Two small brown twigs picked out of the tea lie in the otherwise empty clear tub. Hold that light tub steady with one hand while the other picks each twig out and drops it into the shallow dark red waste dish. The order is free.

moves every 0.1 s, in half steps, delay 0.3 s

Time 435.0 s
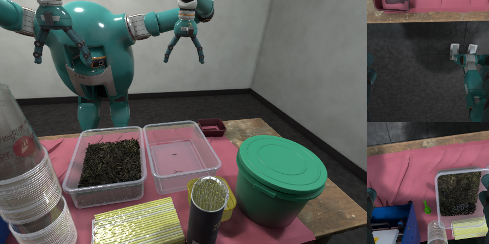C531 R408543410500600500598500518126t500425646i512574647m488574647e334496412 L502549460499600500402499482126t500575645i512426647m488426647e524508529

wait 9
R503502499t500501500i500499500m500499500 L502502501t500499500i500501500m500501500
R512508499504508497500t500509500i500491500m500491500 L508516502492494503500t500491500i500509500m500509500
R523516499507516495500t500512500i500488500m500488500 L515534501483486502500t500488500i500512500m500512500e498526542
R533522497510520494500t500511500i500489500m500489500 L521542499478482504500t500489500i500511500m500511500
R539526495513522493500t500508499i500490499m500490499 L522546498474480507500t500491500i500511500m500511500
R541528494514524491500t500507500i500489500m500489500 L519546494473478509500t500493500i500511500m500511500
R540528496514526491500t500506500i500489500m500489500 L515544488473476509500t500494500i500511500m500511500
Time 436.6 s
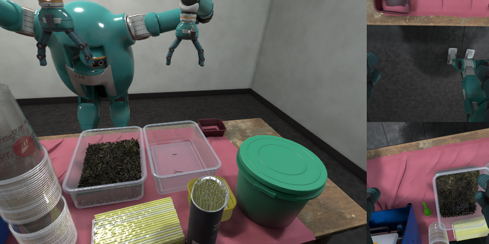C531 R411545410502600502599497512116t500433646i512566647m488566647e335498411 L504553460499600494403497477116t500568646i512434647m488434647e524510534

R539528495514526491500t500506500i500488500m500488500 L512540481475476509500t500494500i500511500m500511500
R541528494514526491500t500507500i500489500m500489500 L509538478477476510500t500494499i500511497m500511497
R541528494514524491500t500508500i500489500m500489500 L508536472478476511500t500493499i500511493m500511493
R540528496512524490500t500508500i500488500m500488500 L504534466479476514500t500492499i500512487m500512487
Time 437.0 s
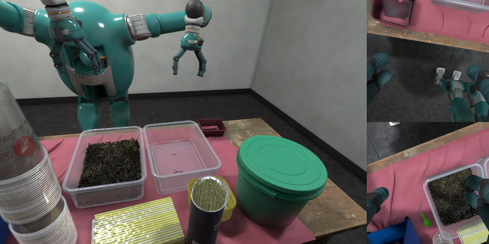C531 R421551409510599512599491490092t500443646i512551647m488551647e341505410 L508565458495596472409484461091t500557646i512448647m488448647e521518548

R540528496512526490500t500508500i500488500m500488500 L500532457483474516500t500491497i500512486m500512486
R540528496514526491500t500509500i500488500m500488500e514520498 L495530448487472516500t500491494i500511490m500511490e510492472
R539528495514524491500t500509500i500489500m500489500 L490526441493470517500t500491491i500511495m500511495e516480447
R539528495514524491500t500510500i500495500m500495500 L487520435498470517500t500489488i500510499m500510499
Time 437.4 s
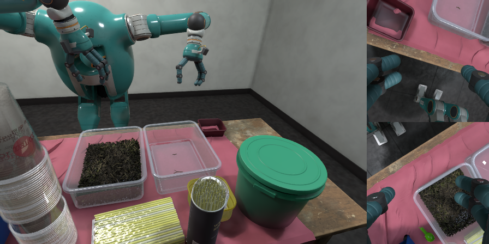C531 R430558408520596519594486470070t500452646i512538647m488538647e345511409 L509572450493589456420468449068t500549645i512464638m488464638e521521549

R540528496514526491500t500512500i500495500m500495500 L484516431502470517500t500489490i500511500m500511500
R540530496514526491500t500512500 L480514429508468515500t500491493i500505500m500505500
R540528496512526490500t500503499i500495499m500495499 L479512428511468514500t500493497i500505500m500505500
R540528496512524490500t500513496i500488497m500488497 L477510427511470513500t500494499
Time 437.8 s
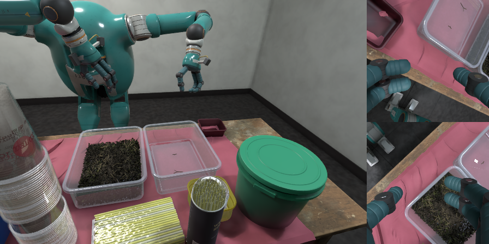C531 R439564407530592525586485451048t500462646i512528647m488528647e349516408 L507578437492587451438457434042t500535634i512476631m488476631e525516535

R539528498514524491500t500504499i500498499m500498499 L475508431514472512500t500495500
R539530498513526493500t500513497i500493498m500493498 L476508433517470511500t500493500
R539530498511526492500t500498502i500506502m500506502 L479506437518470509500t500494500
R538530500514526491500i500505501m500505501 L479506440519472507500t500495500
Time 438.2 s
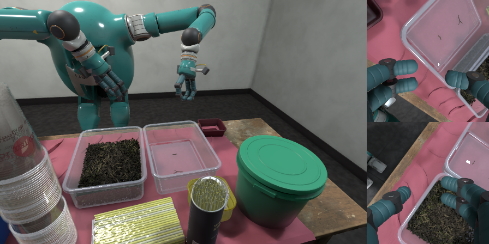C531 R447569407540588527576485436034t500471645i512522646m488522646e351521408 L503580423494589456458457420028t500527629i512482631m488482631e526511518

R536530501514524491500 L480508442519472507500t500499499i500502499m500502499
R536532501512524490500e510522503 L483510446520472506500t500497498i500505498m500505498
R537532503512526490500 L485512451521474504500t500499499i500502499m500502499e462500417
R537532503514526491500 L485514456521474502500t500496499i500503499m500503499e458506420
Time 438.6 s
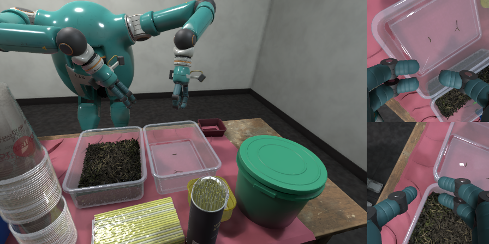C531 R457577407551582527559490420031t500475645i512523646m488523646e355529409 L498582407496595469483469407020t500520629i512483631m488483631e519503491

R536534505514526491500 L486518461522472500500t500500501i500497501m500497501
R536532505513524493500 L489516465521474499500
R525526504510518494500 L492516476518480500500
R516516504505512496500 L493512483513486500500e478524464
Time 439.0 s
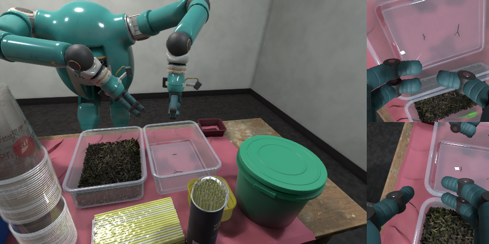C531 R464583407560576524544494410034t500474646i512524646m488524646e356533410 L495584398497598483501483402015t500518628i512486629m488486629e512503477

R512512504504508497500e499502502 L494512486510488498500e497554476
R510510503504506497500e504506502 L500510491508488497500e506560488
hold
L501500498
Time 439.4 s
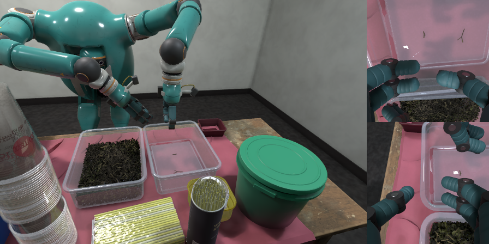C531 R470588408567572521531499405034t500474646i512525646m488525646e358537411 L493588392499600496517496402018t500518629i512483630m488483630e504506464

hold
hold
R500498500 L500498500
hold
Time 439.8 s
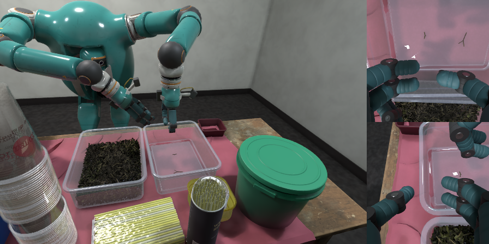C531 R472590408568571520528500404034t500474646i512525646m488525646e359538411 L493589391500600500522500402018t500518629i512483630m488483630e504514463

R500496500e497504494 L500498500e505510503
Re497510489 L500498500e508518502
Re496512487 Le510522503
Re495510488 Le509520505
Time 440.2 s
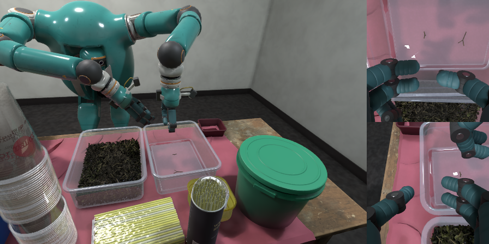C531 R472589409568571520528500404034t500474646i512525646m488525646e359538411 L493589391500600500522500402018t500518629i512483630m488483630e504513463

Re497516489 Le508524502
Re497516489 Le507526504
R500500500e497518489 Le506528501
Re497516492 Le506528501
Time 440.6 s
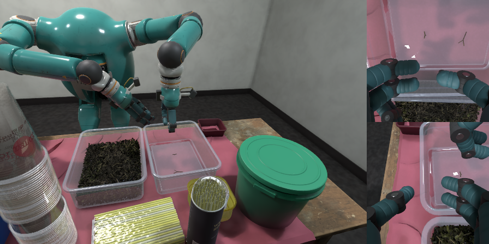C531 R472589408568571520528500404034t500474646i512525646m488525646e358541409 L493589391500600500522500402018t500518629i512483630m488483630e506518463

R500498500e497514492 L502498501e504524502
R500500500e499514493 Le503522499
Re498514495 L500502500e503522499
R500500500e499510497 Le501518498
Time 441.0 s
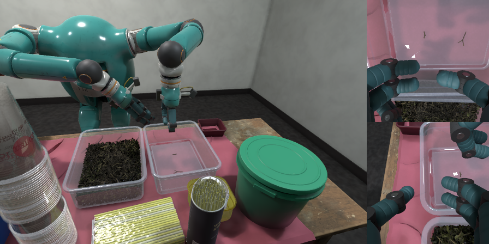C531 R472589408568571520528500404034t500474646i512525646m488525646e357545406 L493589391500600500522500402018t500518629i512483630m488483630e508525464

Re499508497 L500502500e501512498
hold
hold
hold
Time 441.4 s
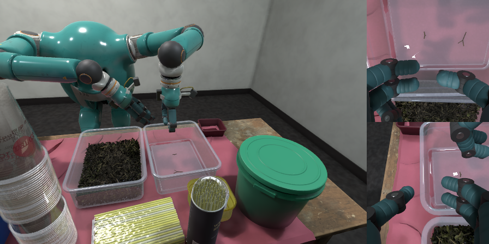C531 R472589408568571520528500404034t500474646i512525646m488525646e357547405 L493589391500600500522500402018t500518629i512483630m488483630e508529464

hold
hold
hold
hold
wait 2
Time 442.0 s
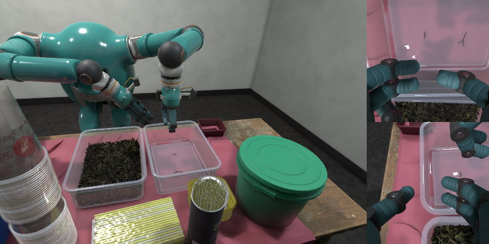C531 R472589408568571520528500404034t500474646i512525646m488525646e357548405 L493589391500600500522500402018t500518629i512483630m488483630e508529464

hold
R509510505 L504514502
R518520509 L509532505500498500500
R523528512500502500500 L515548510
R526532511 L515558510500498500500
R522536509 L513562509
R519540507 L511560506500498500500e501508498
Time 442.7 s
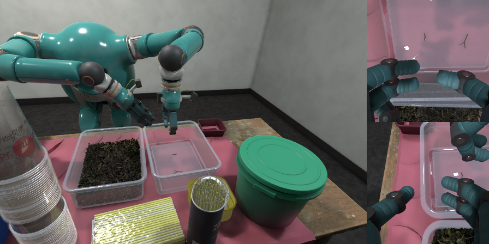C531 R473592409568571520528500404034t500474646i512525646m488525646e359549406 L494592392500600500522500403018t500518629i512483630m488483630e509530464

R513536505 L505550503e496498495
R508528502 L502534501500498500500
R504514500 L500516500
hold
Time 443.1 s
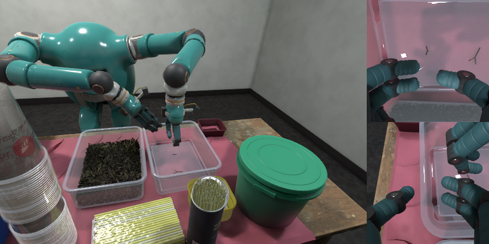C531 R478599412568571520527500404034t500474646i512525646m488525646e364554408 L497606394500600500524500403018t500518629i512483630m488483630e510533465

R500500500 L500502500
hold
Rt500505500i500497500m500497500
Ri500496500m500496500 L500506500
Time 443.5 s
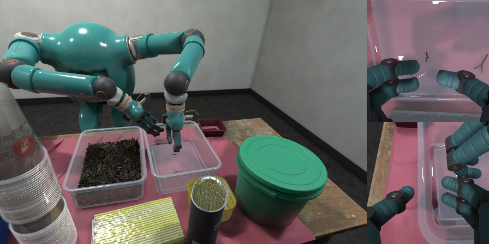C531 R480603412568571519527500404034t500474646i512525646m488525646e365556408 L497610394500600500525500403018t500518629i512483630m488483630e510533464

Rt500505500i500496500m500496500 L500512500
Rt500505500i500496500m500496500 L500518500
Rt500505500i500496500m500496500 L500522500
Rt500505500i500496500m500496500 L500524500
Rt500505500i500496500m500496500 L500524500
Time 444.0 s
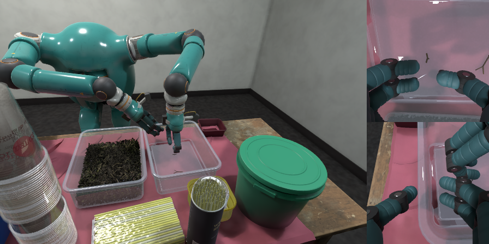C531 R480603412568571519527500404026t500479646i512521646m488521646e365556408 L497612394500600500525500403018t500518629i512483630m488483630e510533464

Rt500505500i500496500m500496500 L500522500
Rt500505500i500496500m500496500 L501518503
Rt500506499i500496500m500496500 L500512500e496496498
Rt500506499i500496500m500496500 L500510500e495492497
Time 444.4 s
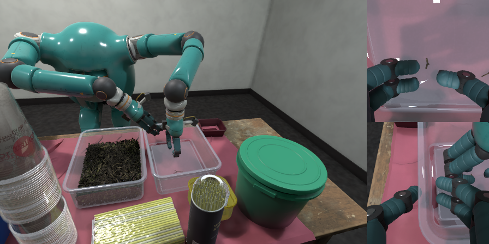C531 R480603412568571519527500404016t500484646i512517646m488517646e365556408 L497617394500600500525500403018t500518629i512483630m488483630e509535463

Rt500500499i500496500m500496500 L500508500
Rt500499500i500496500m500501500 L500508500
Rt500502500i500499500m500499500 L500508500
Rt500507498i500499499m500498499 L500508500
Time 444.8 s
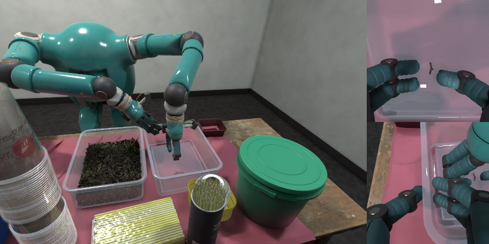C531 R480603412568571519527500404007t500490645i512513646m488513647e365556408 L497620394500600500525500403018t500518629i512483630m488483630e509535462

Rt500509497i500497498m500495498 Lt500500501
Rt500507497 Li500500501m500500501
Ri500495498m500494498
Lt500500501
Ri500496499 Lt500496501i500504501m500503501
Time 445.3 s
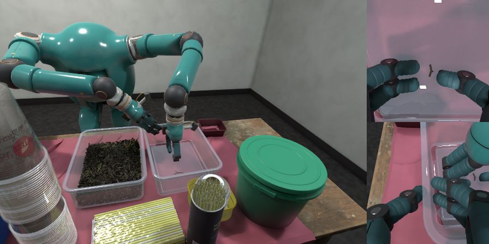C531 R480603412568571519527500404004t500491645i512511646m488513646e365556408 L497621394500600500525500403018t500518629i512483630m488483630e508535462

L499504502m500504501
L499502502t500496500i500505500m500504500
Lt500496500i500505500m500505500
Li500505500m500505500
Lt500497500i500505500m500505500
Lt500497500i500505500m500505500
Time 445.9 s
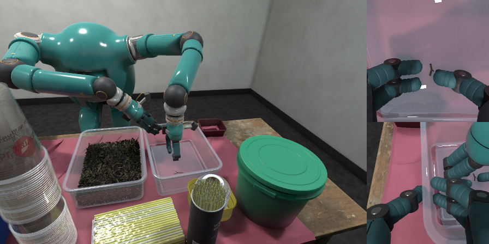C531 R480603412568571519527500404004t500491645i512511646m488512646e365556408 L497621394500600500525500403010t500514629i512487630m488486630e508535462

Lt500497500i500505500m500505500
Lt500496500m500504500
Lt500496500
Lt500496500
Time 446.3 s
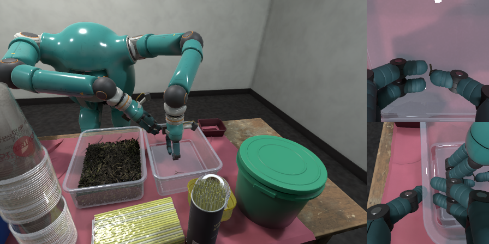C531 R480603412568571519527500404004t500491645i512511646m488512646e365556408 L497621394500600500525500403002t500511629i512492630m488491630e508535462

Lt500500499i500501500m500501500
L500500500t500499499i500503499m500503499
L502494501
L500486500
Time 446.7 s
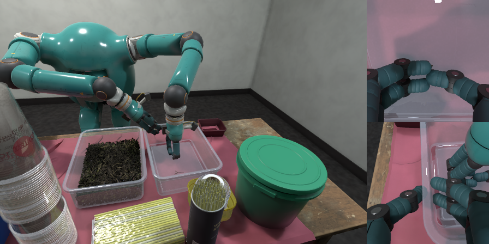C531 R480603412568571519527500404004t500491645i512511646m488512646e365556408 L497621394500600500525500403000t500506629i512495630m488495630e508535462

L500482500t500498499
L500480500
L501474498
L501466498
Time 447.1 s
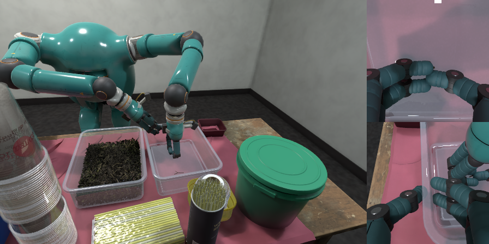C531 R480603412568571519527500404004t500491645i512511646m488512646e365556408 L497619394500600500525500403000t500507629i512497630m488497630e509534463

L500462500
L500462500
L500478500
hold
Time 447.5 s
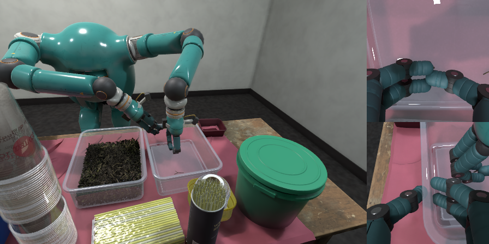C531 R480603412568571519527500404004t500491645i512511646m488512646e365556408 L497614394500600500525500403000t500506628i512497630m488497630e509532463

L500500500
hold
L499498502
L504484505
L512468511
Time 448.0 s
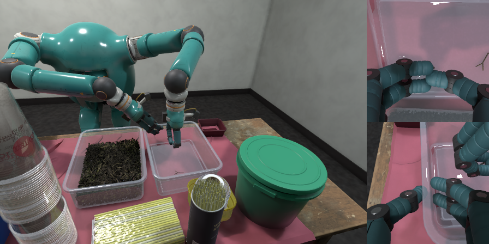C531 R480603412568571519527500404004t500491645i512511646m488512646e365556408 L497608394500600500525500403000t500506629i512497630m488497630e509530464

L523452525
L536442539e530488551
L551448554e538496562
L562462564
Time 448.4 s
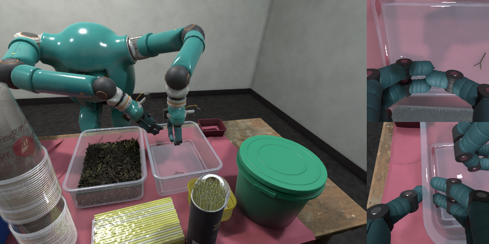C531 R480603412568571519527500404004t500491645i512511646m488512646e365556408 L498605395500600500525500403000t500506629i512497630m488497630e510528466

L567478571
L570492574
L570502574
L569514572
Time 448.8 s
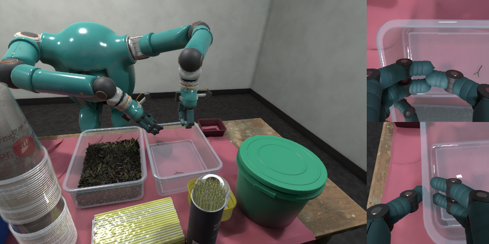C531 R480603412568571519527500404004t500491645i512511646m488512646e365556408 L509594406500600500525500403000t500506628i512497630m488497630e517527480

L564530567
L558546562
L547558549
L533564535
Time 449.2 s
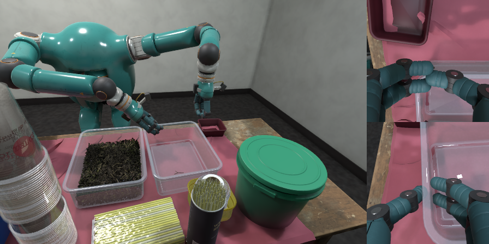C531 R480603412568571519527500404004t500491645i512511646m488512646e365556408 L526595425500600500525500403000t500506628i512497630m488497630e525531500

L520556522
L510540512
L504520505
Rt500506497i500496498m500496499
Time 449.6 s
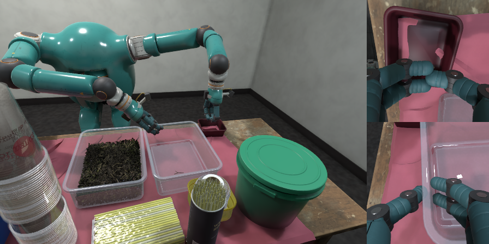C531 R480603412568571519527500404004t500491645i512511646m488512646e365556408 L535608435500600500525500403000t500506628i512497630m488497630e526533507

hold
hold
Lt500500499i500499500m500500499
Lt500504501i500494501m500495501
Lt500510501i500488501m500488501
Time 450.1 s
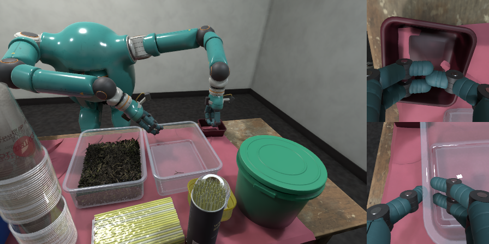C531 R480603412568571519527500404004t500491645i512511646m488512646e365556408 L536612436500600500525500403000t500506628i512497630m488497630e526533507

Lt500511501i500487501m500487501
hold
hold
hold
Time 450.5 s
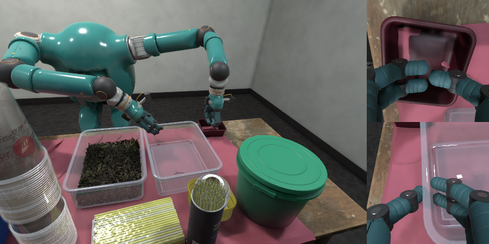C531 R480603412568571519527500404004t500491645i512511646m488512646e365556408 L536612436500600500525500403004t500512629i512491630m488490630e526533507

hold
hold
hold
hold
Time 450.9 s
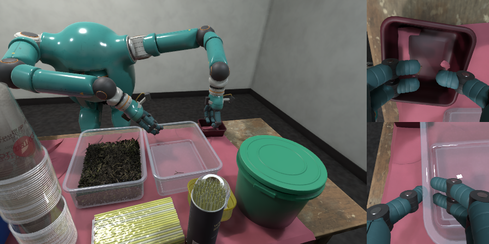C531 R480603412568571519527500404004t500491645i512511646m488512646e365556408 L536612436500600500525500403017t500518629i512484631m488483631e526533506

hold
hold
hold
hold
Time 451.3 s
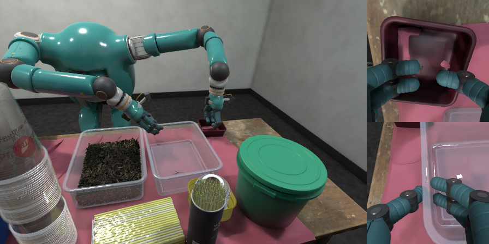C531 R480603412568571519527500404004t500491645i512511646m488512646e365556408 L536612436500600500525500403018t500518629i512483631m488483631e526533506

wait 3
Le504512505
L502500501
hold
L501500503e504512505
Le505518507
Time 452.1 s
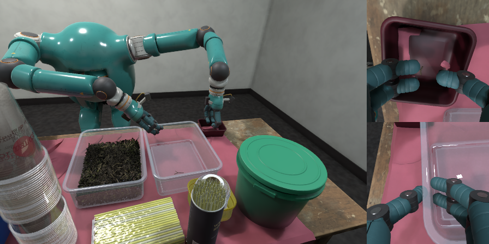C531 R480603412568571519527500404004t500491645i512511646m488512646e365556408 L536612436500600500525500403018t500518629i512483631m488483631e527534507

L501498498e505520503
Le505522503
Le505526507
L502498501e505530507
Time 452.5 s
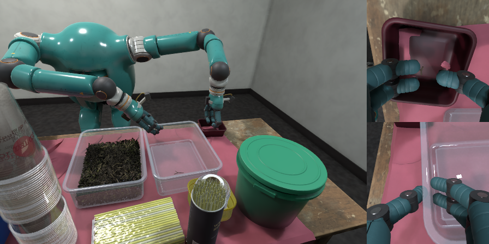C531 R480603412568571519527500404004t500491645i512511646m488512646e365556408 L535612436500600500524500403018t500518629i512483631m488483631e528538508

Le506538505
Le506546505
L500500500499500497500e505552503
Re500502500 Le503558504
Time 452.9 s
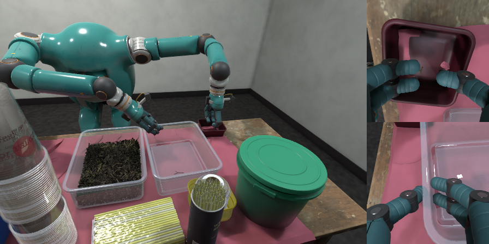C531 R480603412568571519527500404004t500491645i512511646m488512646e365556408 L536612436499600500524500403018t500518629i512483631m488483631e529545509

L501500503500498500500e501560498
Le498562495
Le496558495
hold
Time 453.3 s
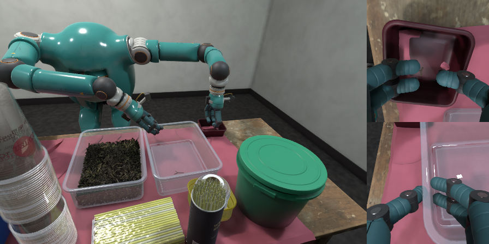C531 R480603412568571519527500404004t500491645i512511646m488512646e365556408 L535612436500600500524500403018t500518629i512483631m488483631e530558510

hold
hold
hold
L497482494e503476495
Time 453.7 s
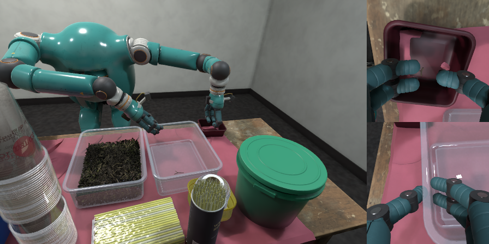C531 R480603412568571519527500404004t500491645i512511646m488512646e365556408 L535612436500600500525500403018t500518629i512483631m488483631e529565509

L492462485e504454488
L484444469e502440474
L476436456e499426459
L474448450
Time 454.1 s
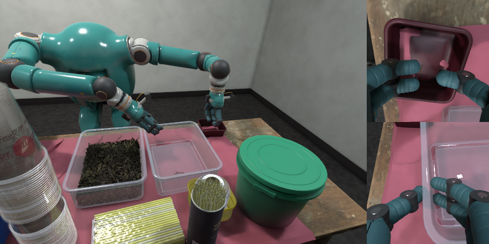C531 R480603412568571519527500404004t500491645i512511646m488512646e365556408 L535608434500600500525500403018t500518629i512483631m488483631e530560508

L476464451
Rt500506498m500495498 L476470451
L471478442
L462486426
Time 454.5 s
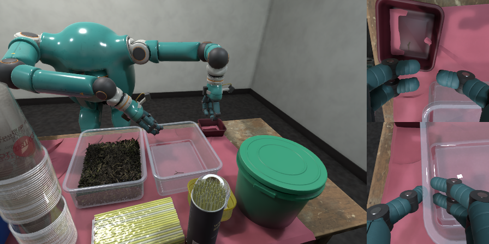C531 R480603412568571519527500404004t500491645i512511646m488513646e365556408 L529596424500600501525500403018t500518629i512483631m488483631e529549498

L454494415e477526409
L450498409e471502408
L449498406497498501500e466490410
L449504406e461486414
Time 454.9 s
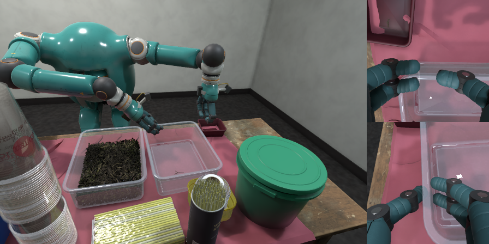C531 R480603412568571519527500404004t500491645i512511646m488512646e365556408 L522593411500600501524501403018t500518629i512483631m488483631e527555485

L451516407e454498415
L454532411e448516419
L457548422e449520429
L467562438e457526448
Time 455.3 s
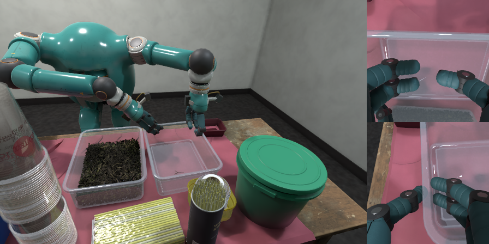C531 R480603412568571519527500404004t500491645i512511646m488512646e365556408 L511594390500600500525501403018t500518629i512483631m488483631e519554465

L477562457
L487550473
L494534486
L498514495500500500500
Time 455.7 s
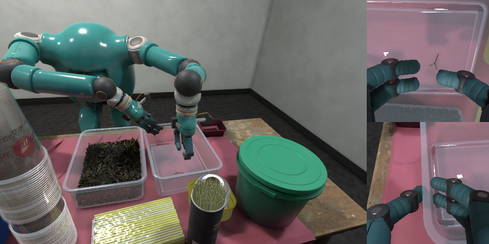C531 R480603412568571519527500404004t500491645i512511646m488512646e365556408 L502607374500600500525500403018t500518629i512483631m488483631e507560448

hold
L499500502
hold
hold
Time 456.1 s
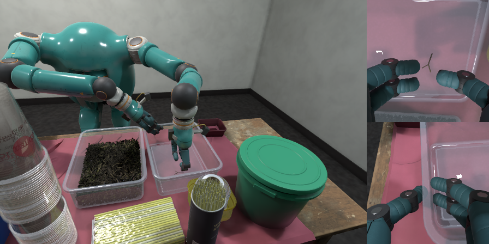C531 R480603412568571519527500404004t500491645i512511646m488512646e365556408 L502611372500600500525500403018t500518629i512483631m488483631e505561446

L495518497
L489536494
L489540494
L496532495
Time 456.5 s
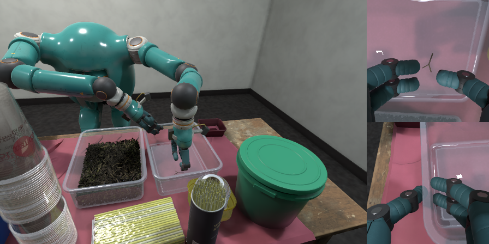C531 R480603412568571519527500404004t500491645i512511646m488512646e365556408 L501613372500600500525500403018t500518629i512483631m488483631e505562446

L499526497
L498520499
L500512500
L500504500
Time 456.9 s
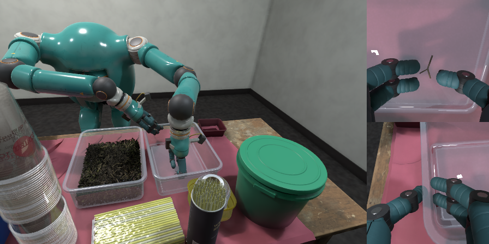C531 R480603412568571519527500404004t500491645i512511646m488512646e365556408 L500619371500600500525500403018t500518629i512483631m488483631e504565446

L500502500
hold
Li500499500
L500506500
L500508500m500500501
Lt500500501i500499501
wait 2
L500504500t500495501i500504501m500504501
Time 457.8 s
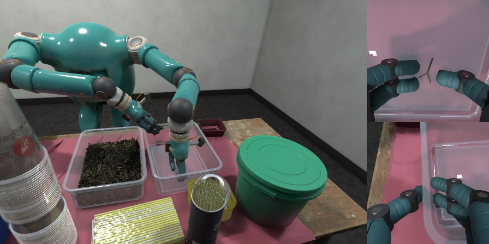C531 R480603412568571519527500404004t500491645i512511646m488512646e365556408 L499621371500600500525500403018t500518629i512483630m488483630e503566446

L500502500t500495500
L500502500i500505500m500505500
Lt500497500i500505500m500505500
Lt500497500i500505500m500505500
Li500505500m500505500
Lt500497500i500505500m500505500
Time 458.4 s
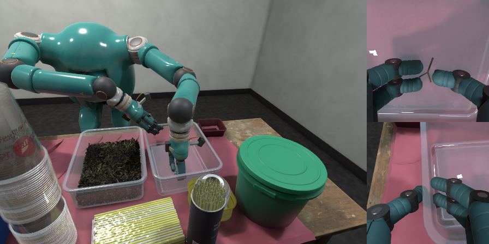C531 R480603412568571519527500404004t500491645i512511646m488512646e365556408 L499621371500600500525500403009t500513629i512487630m488487630e503566445

Lt500496500i500505500m500505500
hold
Lt500496500
Lt500500499
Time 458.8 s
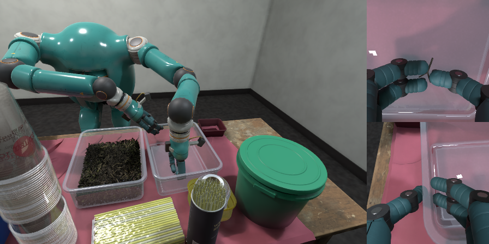C531 R480603412568571519527500404004t500491645i512511646m488512646e365556408 L499621371500600500525500403000t500509629i512494630m488494630e503566445

Lt500498499i500502499m500502499
L500494500
L500486500t500498499i500502499m500502499
L500480500
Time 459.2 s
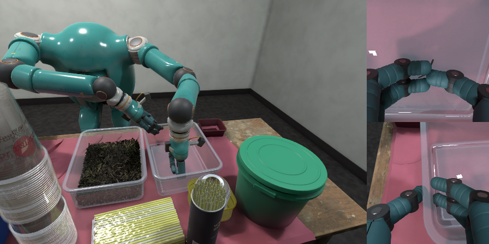C531 R480603412568571519527500404004t500491645i512511646m488512646e365556408 L499621371500600500525500403000t500507629i512496630m488496630e503566445

L500480500
L500474500
L500468500
L500462500
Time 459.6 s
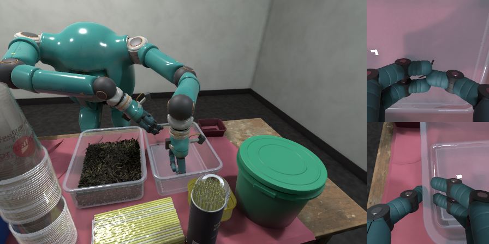C531 R480603412568571519527500404004t500491645i512511646m488512646e365556408 L499618371500600500525500403000t500507629i512496630m488496630e504565446

L500462500
L500476500
hold
hold
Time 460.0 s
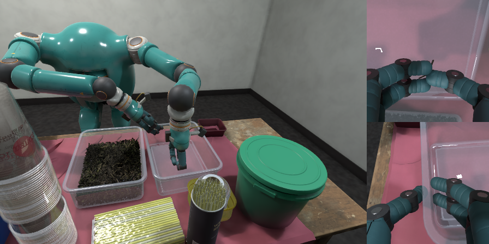C531 R480603412568571519527500404004t500491645i512511646m488512646e365556408 L499611371500600500525500403000t500507629i512496630m488496630e504562445

hold
L503484506
L509464518
L518446534
L529440553
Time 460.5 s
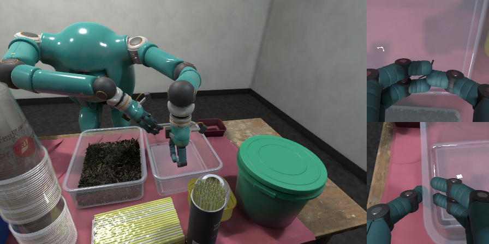C531 R480603412568571519527500404004t500491645i512511646m488512646e365556408 L499609371500600500525500403000t500507629i512496630m488496630e504560445

L537448571
L544462584e558466580
L550478591
L551488594
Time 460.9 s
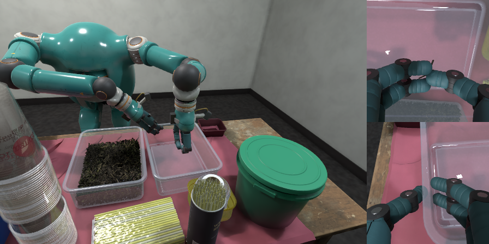C531 R480603412568571519527500404004t500491645i512511646m488512646e365556408 L503598378500600500525500403000t500507629i512496630m488496630e510556451

L551496592
L551500592
L549506593
L549512593
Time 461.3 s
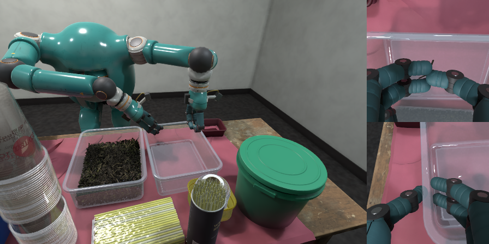C531 R480603412568571519527500404004t500491645i512511646m488512646e365556408 L514593398500600500525500403000t500507629i512496630m488496630e522549471

L547528587500502500500
L543544578
L535560563
L527568548
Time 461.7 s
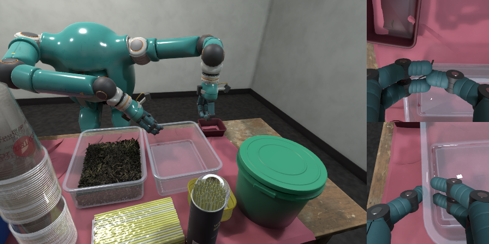C531 R480603412568571519527500404004t500491645i512511646m488512646e365556408 L527595421500600500525500403000t500507629i512496630m488496630e527534498

L517558532
L511542517
L505522507
hold
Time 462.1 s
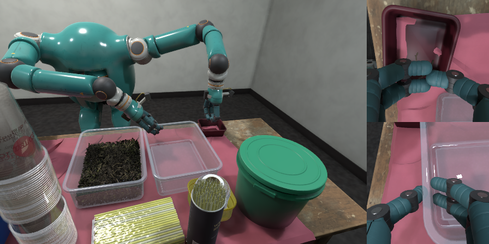C531 R480603412568571519527500404004t500491645i512511646m488512646e365556408 L534608434500600500525500403000t500507629i512496630m488496630e525526505

L500500500501500498500
hold
hold
hold
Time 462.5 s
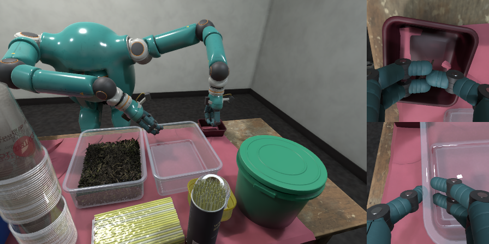C531 R480603412568571519527500404004t500491645i512511646m488512646e365556408 L534612435500600500525500403000t500507629i512496630m488496630e525527505

Lt500499500i500501500m500501500
Lt500501500i500499500m500499500
Lt500502500i500498500m500498500
Lt500504500i500496500m500496500
Lt500511500i500488500m500488500
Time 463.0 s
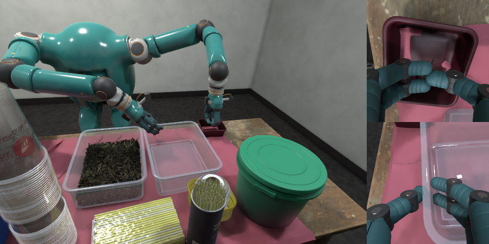C531 R480603412568571519527500404004t500491645i512511646m488512646e365556408 L535612435500600500525500403000t500507629i512496630m488496630e525527505

Lt500509501
Li500491501m500491501
hold
Lt500501500
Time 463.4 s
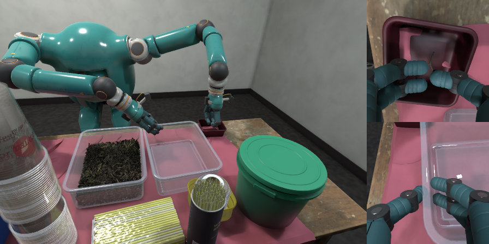C531 R480603412568571519527500404004t500491645i512511646m488512646e365556408 L534612435500600500525500403007t500514629i512490630m488490630e525527505

Rt500507497i500497500 Li500499500
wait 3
Rt500503498i500498499m500498499 L500490500t500508500i500492500m500492500
Rt500501500i500500499m500499500 L500478500t500516502i500484502m500483502
Rt500498500i500502500m500501500 L499466502t500518507i500481508m500480508
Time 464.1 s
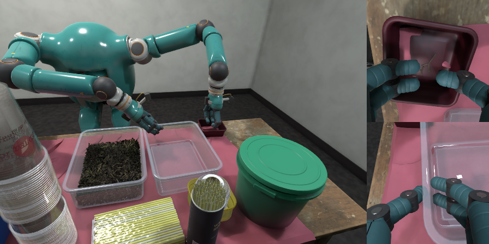C531 R480603412568571519527500404004t500491645i512511647m488512646e365556408 L534612435500600500525500403017t500518629i512483631m488483631e525527505

Rt500497500i500503500m500503500 L499458506t500514507
Rt500496500i500504501m500504500 L497448510i500491505
R500498500t500490500i500508500m500508500 L497440514
R497492501t500482500i500515500m500516500 L496438521
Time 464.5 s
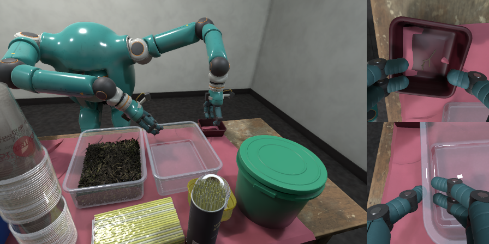C531 R480603412568571519527500404007t500489646i512513646m488513646e365556408 L534607436500600500525500403049t500533634i512468635m488467636e524525506

R496484500t500477500i500522500m500522500 L495440527
R493472501t500481500 L493444530e479468532
R488462501m500510500 L492448532t500501500
R479450505m500504500 L495458531
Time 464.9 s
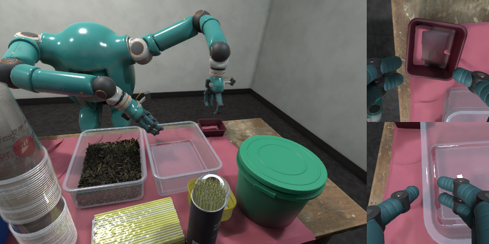C531 R479601412568571519527500404037t500473646i512526647m488528647e365555408 L534592440501600500525500403059t500538637i512462638m488462639e519516512

R473438509 L494464529
R466440514t500499500e465454489 L496474521
R463446519 L499484515
R469460516 L499492506
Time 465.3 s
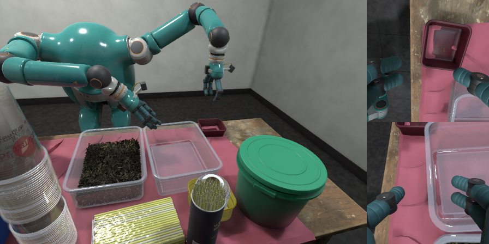C531 R476592413568570519527500404059t500462646i512537647m488537647e362551407 L533583446501600500525500403060t500539637i512462638m488462639e516511517

R478472511
R489486508
hold
hold
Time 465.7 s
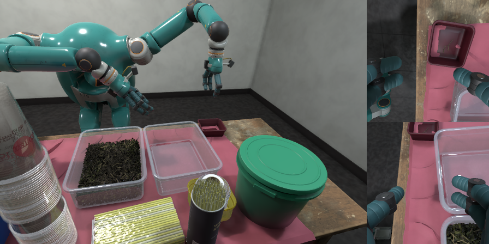C531 R469582416568570519527500404059t500461646i512537647m488538647e354542405 L532580449500600500525500403060t500539637i512462638m488462639e513508521

hold
hold
hold
hold
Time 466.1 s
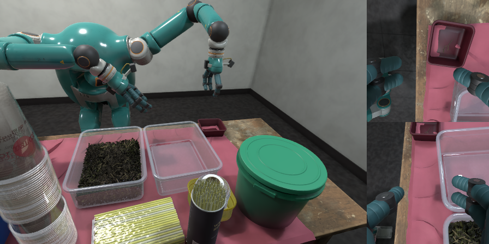C531 R468581417568571519527500404060t500461646i512537647m488538647e353541404 L532580449500600500525500403060t500539637i512462638m488462639e513508520

hold
hold
hold
hold
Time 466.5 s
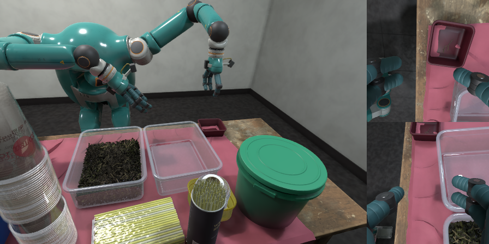C531 R468581417568571519527500404060t500461646i512537647m488538647e353541404 L532580449500600500525500403060t500539637i512462638m488462639e513508520

hold
hold
hold
hold
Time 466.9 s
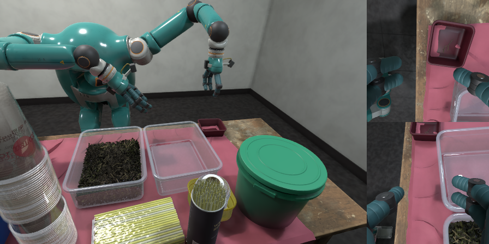C531 R468581417568571519527500404060t500461646i512537647m488538647e353541404 L532580449500600500525500403060t500539637i512462638m488462639e513508520

done
